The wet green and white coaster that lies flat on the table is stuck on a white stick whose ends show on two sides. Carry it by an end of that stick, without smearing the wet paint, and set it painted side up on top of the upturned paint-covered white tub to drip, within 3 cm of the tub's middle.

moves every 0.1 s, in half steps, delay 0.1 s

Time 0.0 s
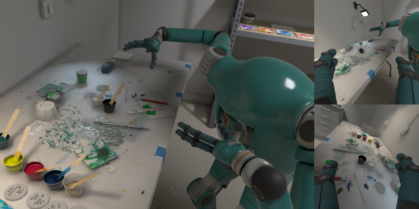C531 R492622554454523414417456533126t500425646i512574647m488574647e592606591 L543613408453508588587521544126t500575645i512426647m488426647e609672359

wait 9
R499500496t500501500i500499500m500499500
R493500483501496504500t500509500i500491500m500491500
R487502464500490508500t500512500i500488500m500488500
R480502441500484515500t500511499i500489499m500489499
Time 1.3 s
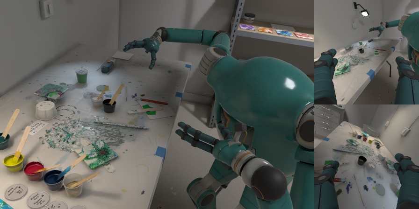C531 R491622551455522413417454531119t500431646i512567647m488567647e591607591 L543613408453508588587521544126t500575645i512426647m488426647e609672359

R474500422500480521500t500508499i500490499m500490499
R475498409499478525500t500506500i500489500m500489500
R477496403500478527500t500506500i500488500m500488500
R481494403499478530500t500506500i500488499m500488499e440546503
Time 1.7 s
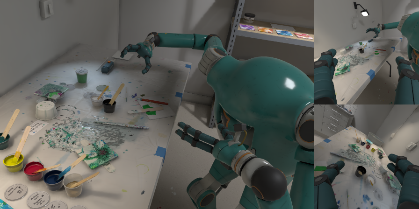C531 R486622531468514406423439517092t500443646i512551647m488551647e578615594 L543613408453508588587521544126t500575645i512426647m488426647e609672359

R484492407499478530500t500507500i500488494m500488494e437548500
R487490408496478528500t500508500i500487488m500487488
R491492409496480528500t500509499i500487486m500487486
R494492410497480530500t500509495i500489490m500489490
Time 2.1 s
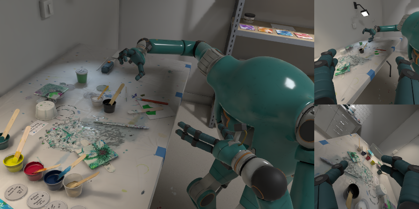C531 R483620510481506402436424507064t500452645i512534635m488534635e564624593 L543613408453508588587521544126t500575645i512426647m488426647e609672359

R494490412497480530500t500509491i500491495m500491495
R495490414495482531500t500510489i500498499m500498499
R495492416495482531500t500512489i500497500m500497500
R497494415495482531500t500510493
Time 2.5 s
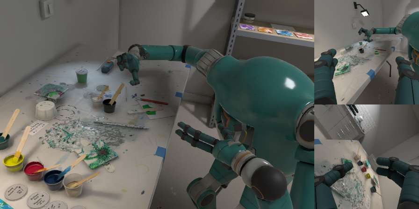C531 R483618491495500400455411502044t500466633i512527631m488527631e547630589 L543613408453508588587521544126t500575645i512426647m488426647e609672359

R497496413497482530500t500507496
R497498413497482530500t500496503i500498499m500498499e415520461
R495502414497482530500t500500502i500494498m500494498
R493508414497482530500t500503499i500501500m500501500
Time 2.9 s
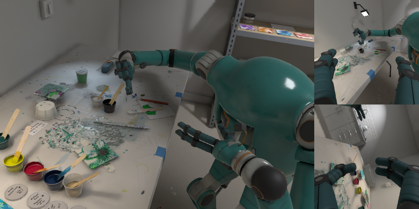C531 R482618472510497401477403501037t500469632i512523630m488523630e529635581 L543613408453508588587521544126t500575645i512426647m488426647e609672359

R493512414500480529500i500502501m500502501
R493518414503480530500
R492524417505480530500
R491526423507480529500e429504432
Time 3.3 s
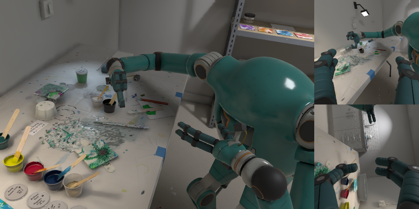C531 R481621455524501403496400499034t500473630i512525631m488525631e515634571 L543613408453508588587521544126t500575645i512426647m488426647e609672359

R493528427507480529500e437508429
R495530435508480527500
R495530441511480528500
R493528450511478528500
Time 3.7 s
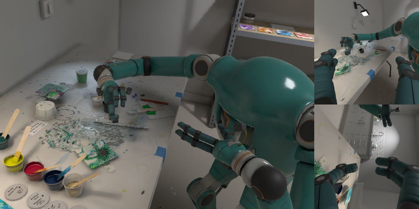C531 R480628440538512408518402495034t500474630i512525631m488525631e501635556 L543613408453508588587521544126t500575645i512426647m488426647e609672359

R493528456513478528500
R495524462513480528500
R495520468511480528500
R494518475510478526500
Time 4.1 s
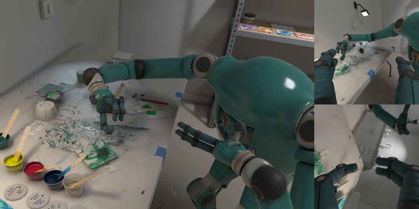C531 R479634430549530418542410492034t500474630i512525631m488525631e490633539 L543613408453508588587521544126t500575645i512426647m488426647e609672359

R496516478512478526500
R497512484511478528500
R497508489511478528500
R497506490510478526500
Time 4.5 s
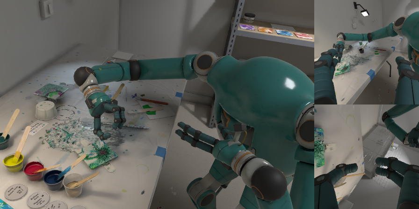C531 R479637427554545429559419494034t500474630i512525631m488525631e486631531 L543613408453508588587521544126t500575645i512426647m488426647e609672359

R498506492510478526500
R498506494510476526500
R501504496508476527500
R501504498508476527500
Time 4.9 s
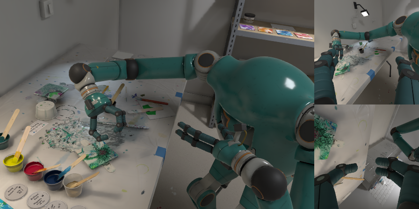C531 R478639425554562443576435501034t500474630i512525631m488525631e483625520 L543613408453508588587521544126t500575645i512426647m488426647e609672359

R501504498508476527500
R499504498508476527500
R499506498508478527500
R501508498509478524500
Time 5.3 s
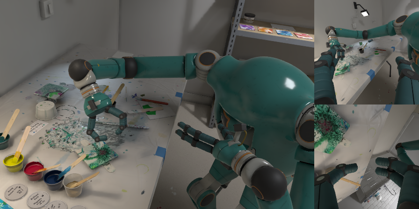C531 R478641425549576457586451513034t500474630i512525631m488525631e481620514 L543613408453508588587521544126t500575645i512426647m488426647e609672359

R503508497509476524500
R501510498508474527500
R501512498508474527500
R501512496509476524500
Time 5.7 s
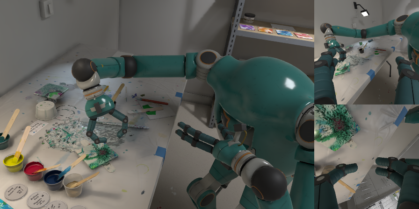C531 R479643425540587470591467527034t500474630i512525631m488525631e480617508 L543613408453508588587521544126t500575645i512426647m488426647e609672359

R501512496509476524500
R501514496510476526500
R503516495509476524500
R500516494509474524500
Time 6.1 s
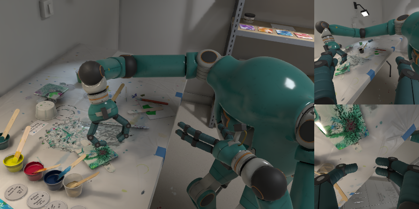C531 R479647424527595483589482542034t500474630i512525631m488525631e480614503 L543613408453508588587521544126t500575645i512426647m488426647e609672359

R498518494509474524500
R500518494509474524500e500482479
R500518494511474524500e500472485
R498516494511476522500
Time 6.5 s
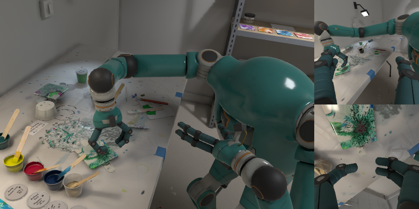C531 R478650423513599493582493556034t500474630i512525631m488525631e480612500 L543613408453508588587521544126t500575645i512426647m488426647e609672359

R498514494508480519500
R501512496506484513500
R501508498505488509500
R499504498
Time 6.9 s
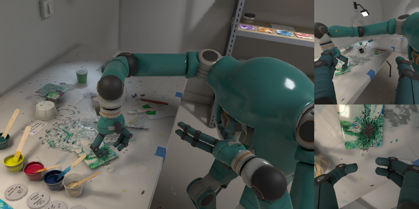C531 R478653422501600500573499568034t500474630i512525631m488525631e481610496 L543613408453508588587521544126t500575645i512426647m488426647e609672359

hold
hold
hold
R501518496
R500538492500502500500
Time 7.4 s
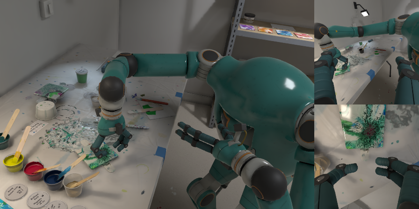C531 R478653422500600500573500568034t500474630i512525631m488525631e481610495 L543613408453508588587521544126t500575645i512426647m488426647e609672359

R500556492
R501564496500502500500
R501556498
R500542500
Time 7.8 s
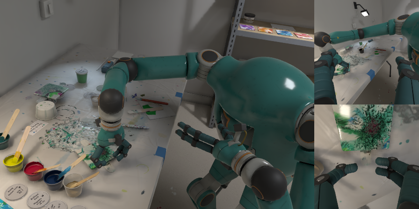C531 R478664420500600500574500567034t500474630i512525631m488525631e481615495 L543613408453508588587521544126t500575645i512426647m488426647e609672359

R498530501
R500520500
hold
R500512500
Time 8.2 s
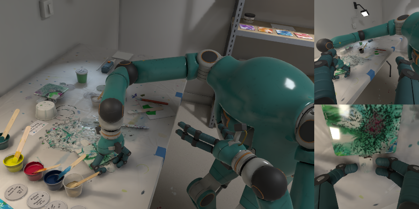C531 R478670420500600500574500567034t500474629i512525630m488525630e481618495 L543613408453508588587521544126t500575645i512426647m488426647e609672359

Rm500500501
Ri500500501
Rt500503501i500496501m500496501
Rt500504501
Ri500496501m500496501
Rt500503501i500496501m500496501
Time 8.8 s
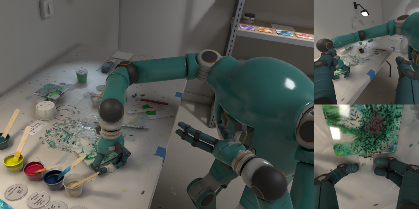C531 R478670420500600500574500567027t500477629i512522630m488522630e481618495 L543613408453508588587521544126t500575645i512426647m488426647e609672359

Ri500496501m500496501
Rt500502501i500496501m500496501
Rt500503500i500496500m500496500
Rt500503500i500500501m500496500
Rt500499500m500500501
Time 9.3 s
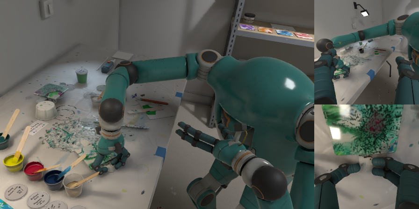C531 R478670420500600500574500567021t500479629i512517630m488517630e481618495 L543613408453508588587521544126t500575645i512426647m488426647e609672359

Rt500504498i500496499m500496499
Rt500509495i500492496m500492496
Rt500513493i500489495m500489495
R501510502
R512504505500498500500t500514493i500488495
R526500511500494500500
R544498516502490499500
R558500520502486499500
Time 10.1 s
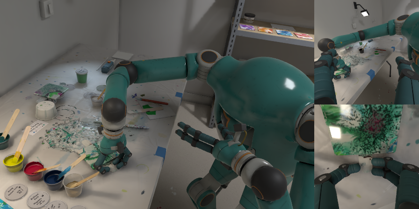C531 R480670421500600499573501569021t500479629i512517630m488517630e481618496 L543613408453508588587521544126t500575645i512426647m488426647e609672359

R570500523500482500500
R579500526500480500500
R582500530502480499500
R582500530501480498500
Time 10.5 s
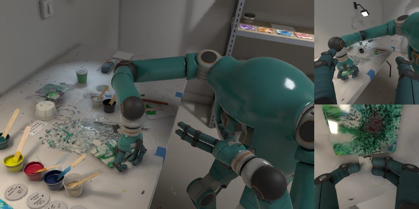C531 R497670427499600499562501578020t500479629i512517630m488517630e481619500 L543613408453508588587521544126t500575645i512426647m488426647e609672359

R582502530501480498500
R581502528500478500500
R581502528500478500500
R580502530501480498500
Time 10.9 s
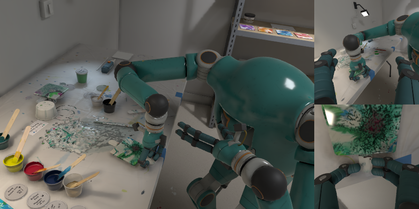C531 R515670433499600499549501587020t500479629i512517630m488517630e481621500 L543613408453508588587521544126t500575645i512426647m488426647e609672359

R571502529501482498500
R559502522502484499500
R543502516502488499500
R528502510502492499500t500511495i500491496m500491496e501498489
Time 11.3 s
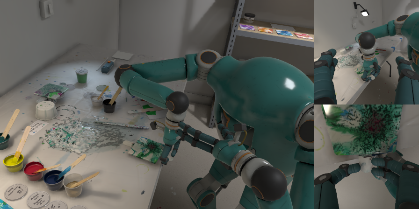C531 R529670439499600499537501593020t500479629i512517630m488517630e482623496 L543613408453508588587521544126t500575645i512426647m488426647e609672359

R514502506t500504499i500497499m500497499
R504502501t500499500i500501500m500501500
Rt500497500i500502500m500502500
Rt500496500i500504500m500504500
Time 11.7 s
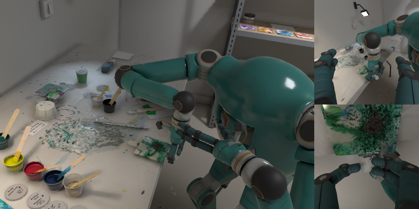C531 R532670440499600500535500594021t500479629i512517630m488517631e482622495 L543613408453508588587521544126t500575645i512426647m488426647e609672359

Rt500495500i500505500m500505500
Rt500496500i500506500m500506500
hold
Rt500499500m500503500
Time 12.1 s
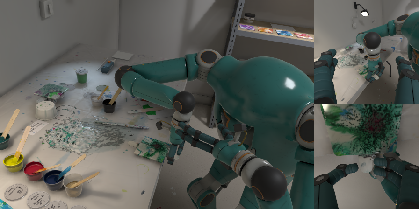C531 R532670440500600500535500594031t500474629i512522631m488522631e482623495 L543613408453508588587521544126t500575645i512426647m488426647e609672359

hold
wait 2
R497504503
R495506504498500499500t500506500i500496500m500496500
R497506503t500507500i500495500m500495500
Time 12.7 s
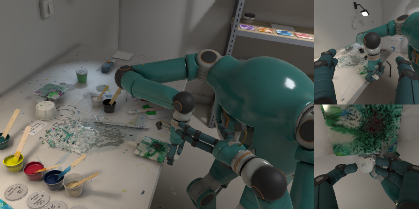C531 R531671440500600500535500594034t500473629i512525631m488525631e482623496 L543613408453508588587521544126t500575645i512426647m488426647e609672359

R499502502500498500500i500495500m500495500
Ri500495500m500495500
R500500500t500497500i500499500m500498500
Rt500502498i500496498m500496498
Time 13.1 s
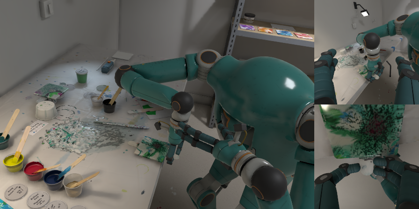C531 R531671441500600499534501594024t500478630i512520631m488520631e482623497 L543613408453508588587521544126t500575645i512426647m488426647e609672359

Rt500508495i500493496m500493496
Rt500513493i500490495m500490495
hold
R500502500t500510496i500491497m500491497
R500506500t500508497i500494499m500494498
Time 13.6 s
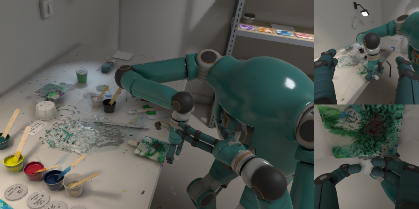C531 R531671441500600499534501594019t500481628i512517629m488517629e482623497 L543613408453508588587521544126t500575645i512426647m488426647e609672359

Rt500505498i500496499m500496499
Rt500502500i500497501m500498500
Rt500501500i500499501m500499500
hold
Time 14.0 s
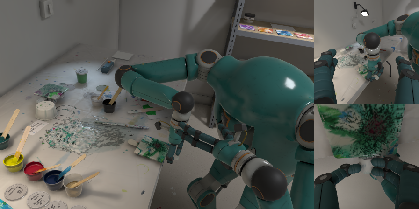C531 R531671441499600499534501594019t500481628i512517629m488517630e482623497 L543613408453508588587521544126t500575645i512426647m488426647e609672359

R500504500
R500496500
R500486500
R500478500
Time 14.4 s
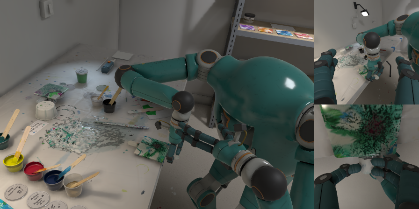C531 R531670441500600500534501594019t500481629i512517630m488517630e482623496 L543613408453508588587521544126t500575645i512426647m488426647e609672359

R500470500
R500472500
R500476500
R500486500
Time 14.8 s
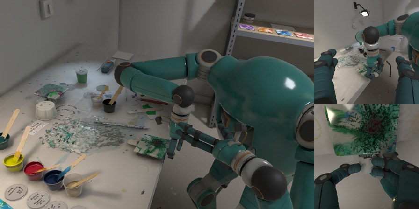C531 R531664441500600499534501594020t500480629i512518631m488517630e481619496 L543613408453508588587521544126t500575645i512426647m488426647e609672359

hold
Rt500503499i500496499m500498500
hold
R500502500
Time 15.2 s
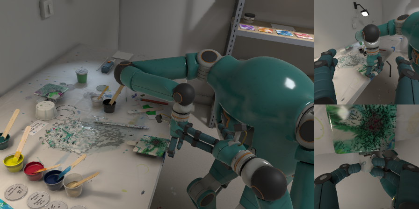C531 R531664441500600499534501594020t500480629i512518631m488516630e481619496 L543613408453508588587521544126t500575645i512426647m488426647e609672359

R500514500
R500526500
R500526500t500504498i500495498m500497499
R500524500
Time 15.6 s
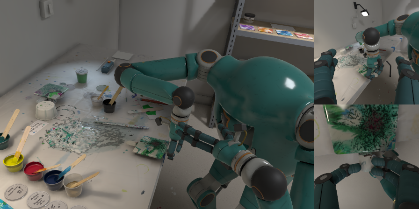C531 R531667441500600500534501594019t500481629i512517631m488516631e482620496 L543613408453508588587521544126t500575645i512426647m488426647e609672359

R500520500
R500514500i500496499
Rt500501500i500499500m500499500
Rt500499500i500501501m500501500
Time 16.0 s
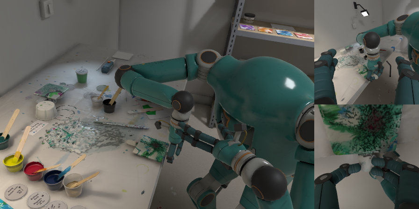C531 R531671441500600499534501594019t500480629i512517630m488515631e482623497 L543613408453508588587521544126t500575645i512426647m488426647e609672359

Rt500498500i500503501m500503500
Rt500496500i500504501m500505500
Rt500495500i500505500m500506500
R500502500t500493501i500507500m500508500
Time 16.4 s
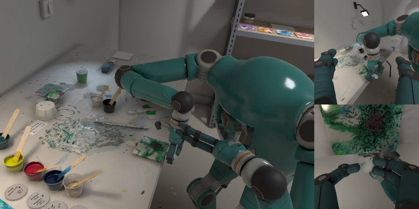C531 R531671441500600499534501594026t500477629i512521631m488520631e482623497 L543613408453508588587521544126t500575645i512426647m488426647e609672359

Rt500496500i500505500m500506500
Rt500499500m500503500
hold
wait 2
R497502503i500499500
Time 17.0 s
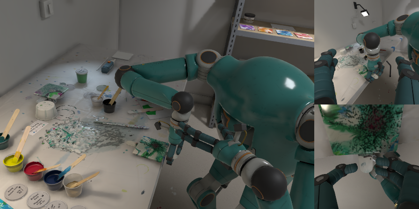C531 R531671441500600499534501594035t500474629i512526631m488525631e482623497 L543613408453508588587521544126t500575645i512426647m488426647e609672359

R492502507500498500500t500506500i500495500m500495500
hold
Ri500495500m500494500
Ri500495500m500494500
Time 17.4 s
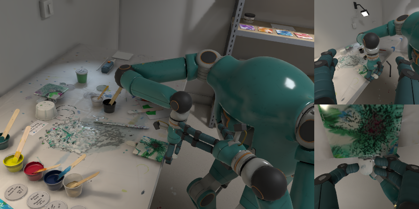C531 R530671442500600499533501594026t500478630i512522631m488521631e482623498 L543613408453508588587521544126t500575645i512426647m488426647e609672359

Rt500497500i500495500m500499500
Rt500500499i500498499m500498499
Rt500507496i500495497m500494496
Rt500513493i500492495m500490494
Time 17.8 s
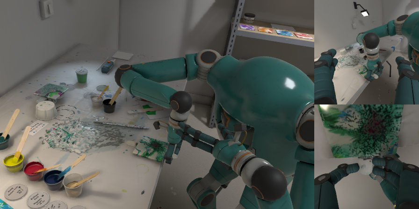C531 R530671442500600499533501594023t500478629i512518631m488518630e482623498 L543613408453508588587521544126t500575645i512426647m488426647e609672359

Ri500491495m500490495
R500502500t500512495i500489495m500489496
R500506500t500509497i500493498m500492498
Rt500506498i500495500m500494499
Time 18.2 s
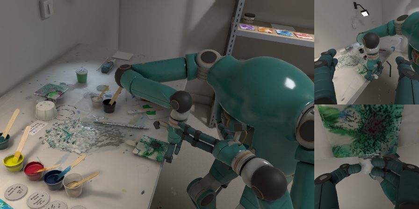C531 R530671441500600499533501594018t500481628i512517629m488516630e482623498 L543613408453508588587521544126t500575645i512426647m488426647e609672359

Rt500503499i500497500m500496499
Rt500501500i500499501m500498500
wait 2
R498502501
R498500501
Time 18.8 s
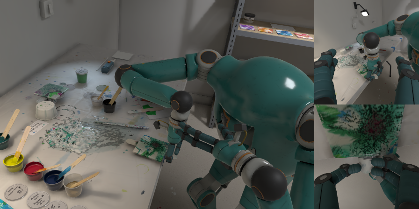C531 R530671442499600499533501594018t500481628i512516629m488516630e482623498 L543613408453508588587521544126t500575645i512426647m488426647e609672359

R500500500
R500500500
R500498500
hold
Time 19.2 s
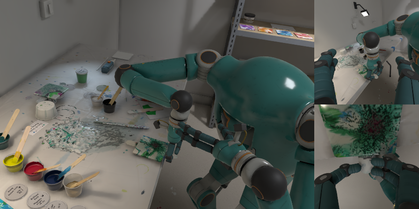C531 R530670442500600499533501594018t500481629i512516630m488516630e482623498 L543613408453508588587521544126t500575645i512426647m488426647e609672359

R499496498
R499494498
R500490500
R500488500
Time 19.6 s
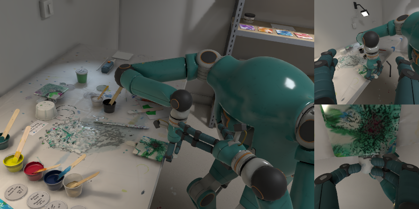C531 R530670441500600499533501594018t500481629i512516631m488516630e482622498 L543613408453508588587521544126t500575645i512426647m488426647e609672359

R500482500
R500478500
R500478500501500502500
R500480500
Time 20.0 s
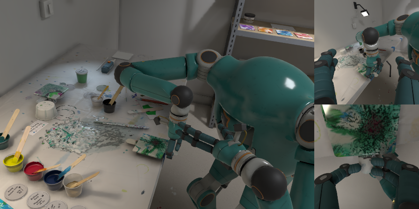C531 R530665441500600499533501594018t500481629i512516631m488516630e481619497 L543613408453508588587521544126t500575645i512426647m488426647e609672359

R500488500
hold
hold
R489490503
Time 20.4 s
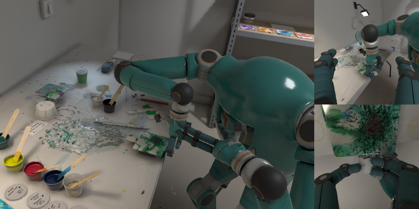C531 R530664441500600499533501594018t500481629i512516631m488516630e481619497 L543613408453508588587521544126t500575645i512426647m488426647e609672359

R476480509
R459472517
R444470523
R428470530501498502500
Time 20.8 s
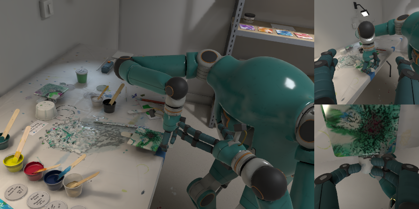C531 R523659444500600499533501594018t500481629i512516631m488516630e480616502 L543613408453508588587521544126t500575645i512426647m488426647e609672359

R416472534
R410478535502498501500
R408482536502496499500
R409486538e513474571
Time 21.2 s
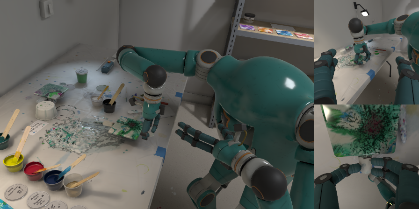C531 R505654451499600500532500595018t500481629i512516631m488516630e481610519 L543613408453508588587521544126t500575645i512426647m488426647e609672359

R409488538501498502500
R409488538501496504500
R408490536
R408494536501496502500
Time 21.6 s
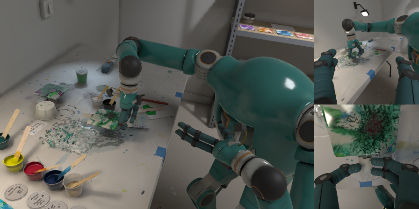C531 R482651460499600501529500596018t500481629i512516631m488516630e484605534 L543613408453508588587521544126t500575645i512426647m488426647e609672359

R407496538501496502500
R407496538
R409496538501496504500
R409498538i500499498m500499500
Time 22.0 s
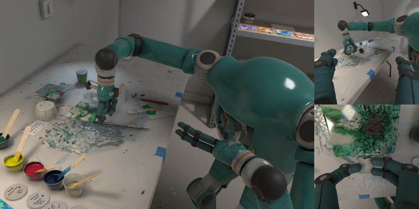C531 R464651467499600501527500596018t500481629i512516631m488516630e486604538 L543613408453508588587521544126t500575645i512426647m488426647e609672359

R407498538501496502500
R407500537502496501500
R408502536
R408504536501498504500
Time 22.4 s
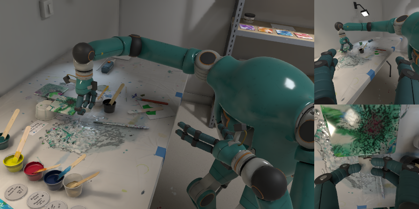C531 R441651477499600502524499597018t500481629i512516630m488516630e485605536 L543613408453508588587521544126t500575645i512426647m488426647e609672359

R410506535501496504500
R420510533
R435512526
R458518515
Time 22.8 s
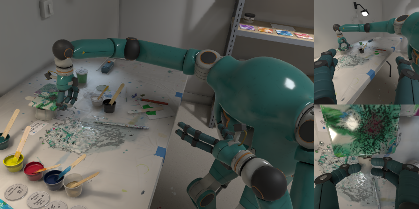C531 R424653484499600502523498597018t500481629i512516630m488516630e483606529 L543613408453508588587521544126t500575645i512426647m488426647e609672359

R481520506
R494514500
hold
hold
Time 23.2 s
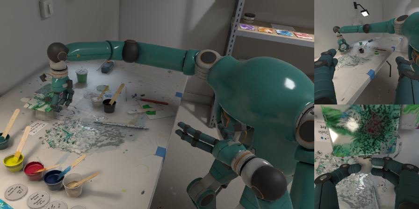C531 R421657484498600502522498597018t500481629i512516630m488516630e482608527 L543613408453508588587521544126t500575645i512426647m488426647e609672359

hold
Rm500500501
R502500501498500501500
R502502501496500501500
R502504501496500501500
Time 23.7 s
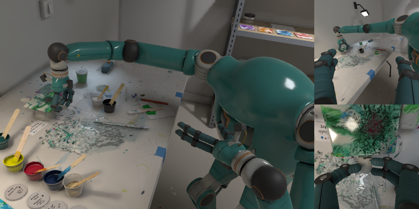C531 R422657484498600501522500597018t500481629i512516630m488516630e483608528 L543613408453508588587521544126t500575645i512426647m488426647e609672359

R504506501
hold
R502502499
R500504500
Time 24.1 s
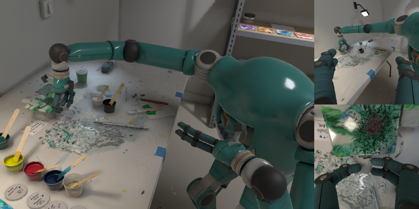C531 R422658485498600500522501597018t500481629i512516630m488516630e483608529 L543613408453508588587521544126t500575645i512426647m488426647e609672359

R500506500
hold
R499504498
R499504498
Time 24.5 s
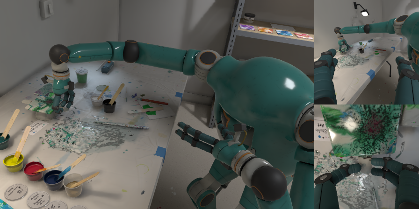C531 R422659484498600500523501597018t500481629i512516630m488516630e483609529 L543613408453508588587521544126t500575645i512426647m488426647e609672359

R500504500
R500506500
R500498500
hold
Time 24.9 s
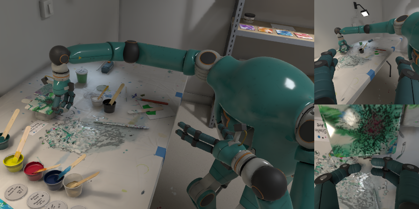C531 R422659484498600500522501597018t500481629i512516630m488516630e483609529 L543613408453508588587521544126t500575645i512426647m488426647e609672359

hold
R500500500
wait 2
Rt500501499
Ri500500499
Rt500499500i500501500m500501500
Rt500498500i500502500m500502500
Rt500496500i500504500m500504500
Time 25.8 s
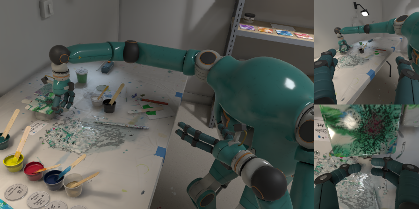C531 R422659484498600500523501597019t500481629i512517630m488516630e483609529 L543613408453508588587521544126t500575645i512426647m488426647e609672359

Rt500495501i500505500m500505500
Rt500489501i500510500m500511500
Rt500489501
Rt500495501
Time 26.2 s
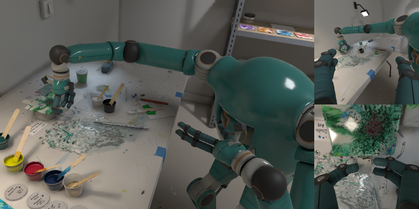C531 R422659484498600500522501597035t500472630i512524630m488524630e483609529 L543613408453508588587521544126t500575645i512426647m488426647e609672359

hold
Rt500502499
hold
hold
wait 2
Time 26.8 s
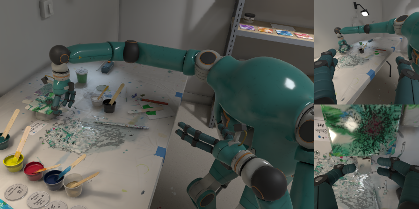C531 R422659484498600500522501597041t500470629i512528630m488529630e483609530 L543613408453508588587521544126t500575645i512426647m488426647e609672359

R504488499501500502500
R510474497502500506500t500497500i500504500m500503500
R520456496503500511500t500493506i500510509m500510509
R530446495506500519500t500490510m500509509
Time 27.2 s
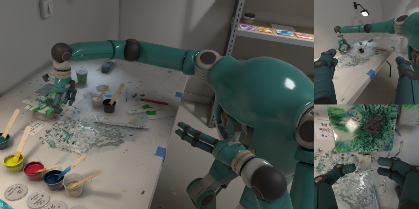C531 R423655484495600501523500597044t500469629i512530631m488530631e483608531 L543613408453508588587521544126t500575645i512426647m488426647e609672359

R539444492506500525500i500506507m500507507
R545450489507498529500
R545460489507498531500i500501501
R543468489507500529500t500498501
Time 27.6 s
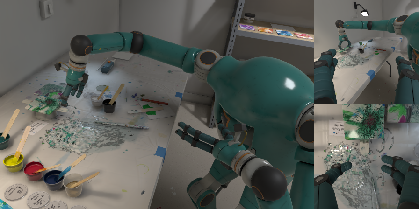C531 R432644482474596505522500598062t500460639i512539640m488539640e487602540 L543613408453508588587521544126t500575645i512426647m488426647e609672359

R539476490506500527500t500500499
R533482492508498525500t500501499
R525490494506500519500
R518496497503500511500
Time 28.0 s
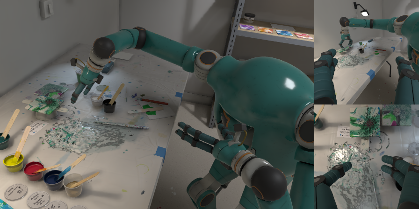C531 R440638481454588510522500598062t500460639i512539640m488539640e490598545 L543613408453508588587521544126t500575645i512426647m488426647e609672359

R510500497502500506500
R502500499
hold
R500500500
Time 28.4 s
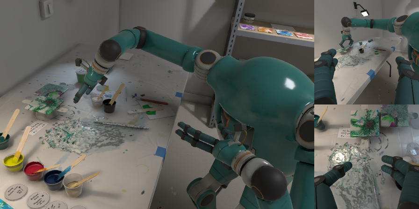C531 R441638480451587511522500598062t500460639i512539640m488539640e490598546 L543613408453508588587521544126t500575645i512426647m488426647e609672359

hold
hold
hold
hold
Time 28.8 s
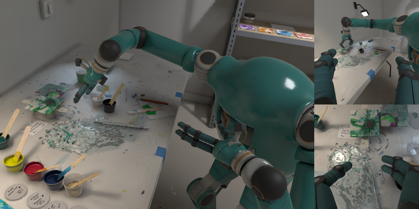C531 R441638480451587511522500598062t500460639i512539640m488539640e490598546 L543613408453508588587521544126t500575645i512426647m488426647e609672359

hold
hold
hold
hold
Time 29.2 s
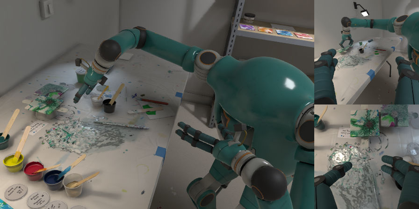C531 R441638480451587511522500598062t500460639i512539640m488539640e490598545 L543613408453508588587521544126t500575645i512426647m488426647e609672359

done
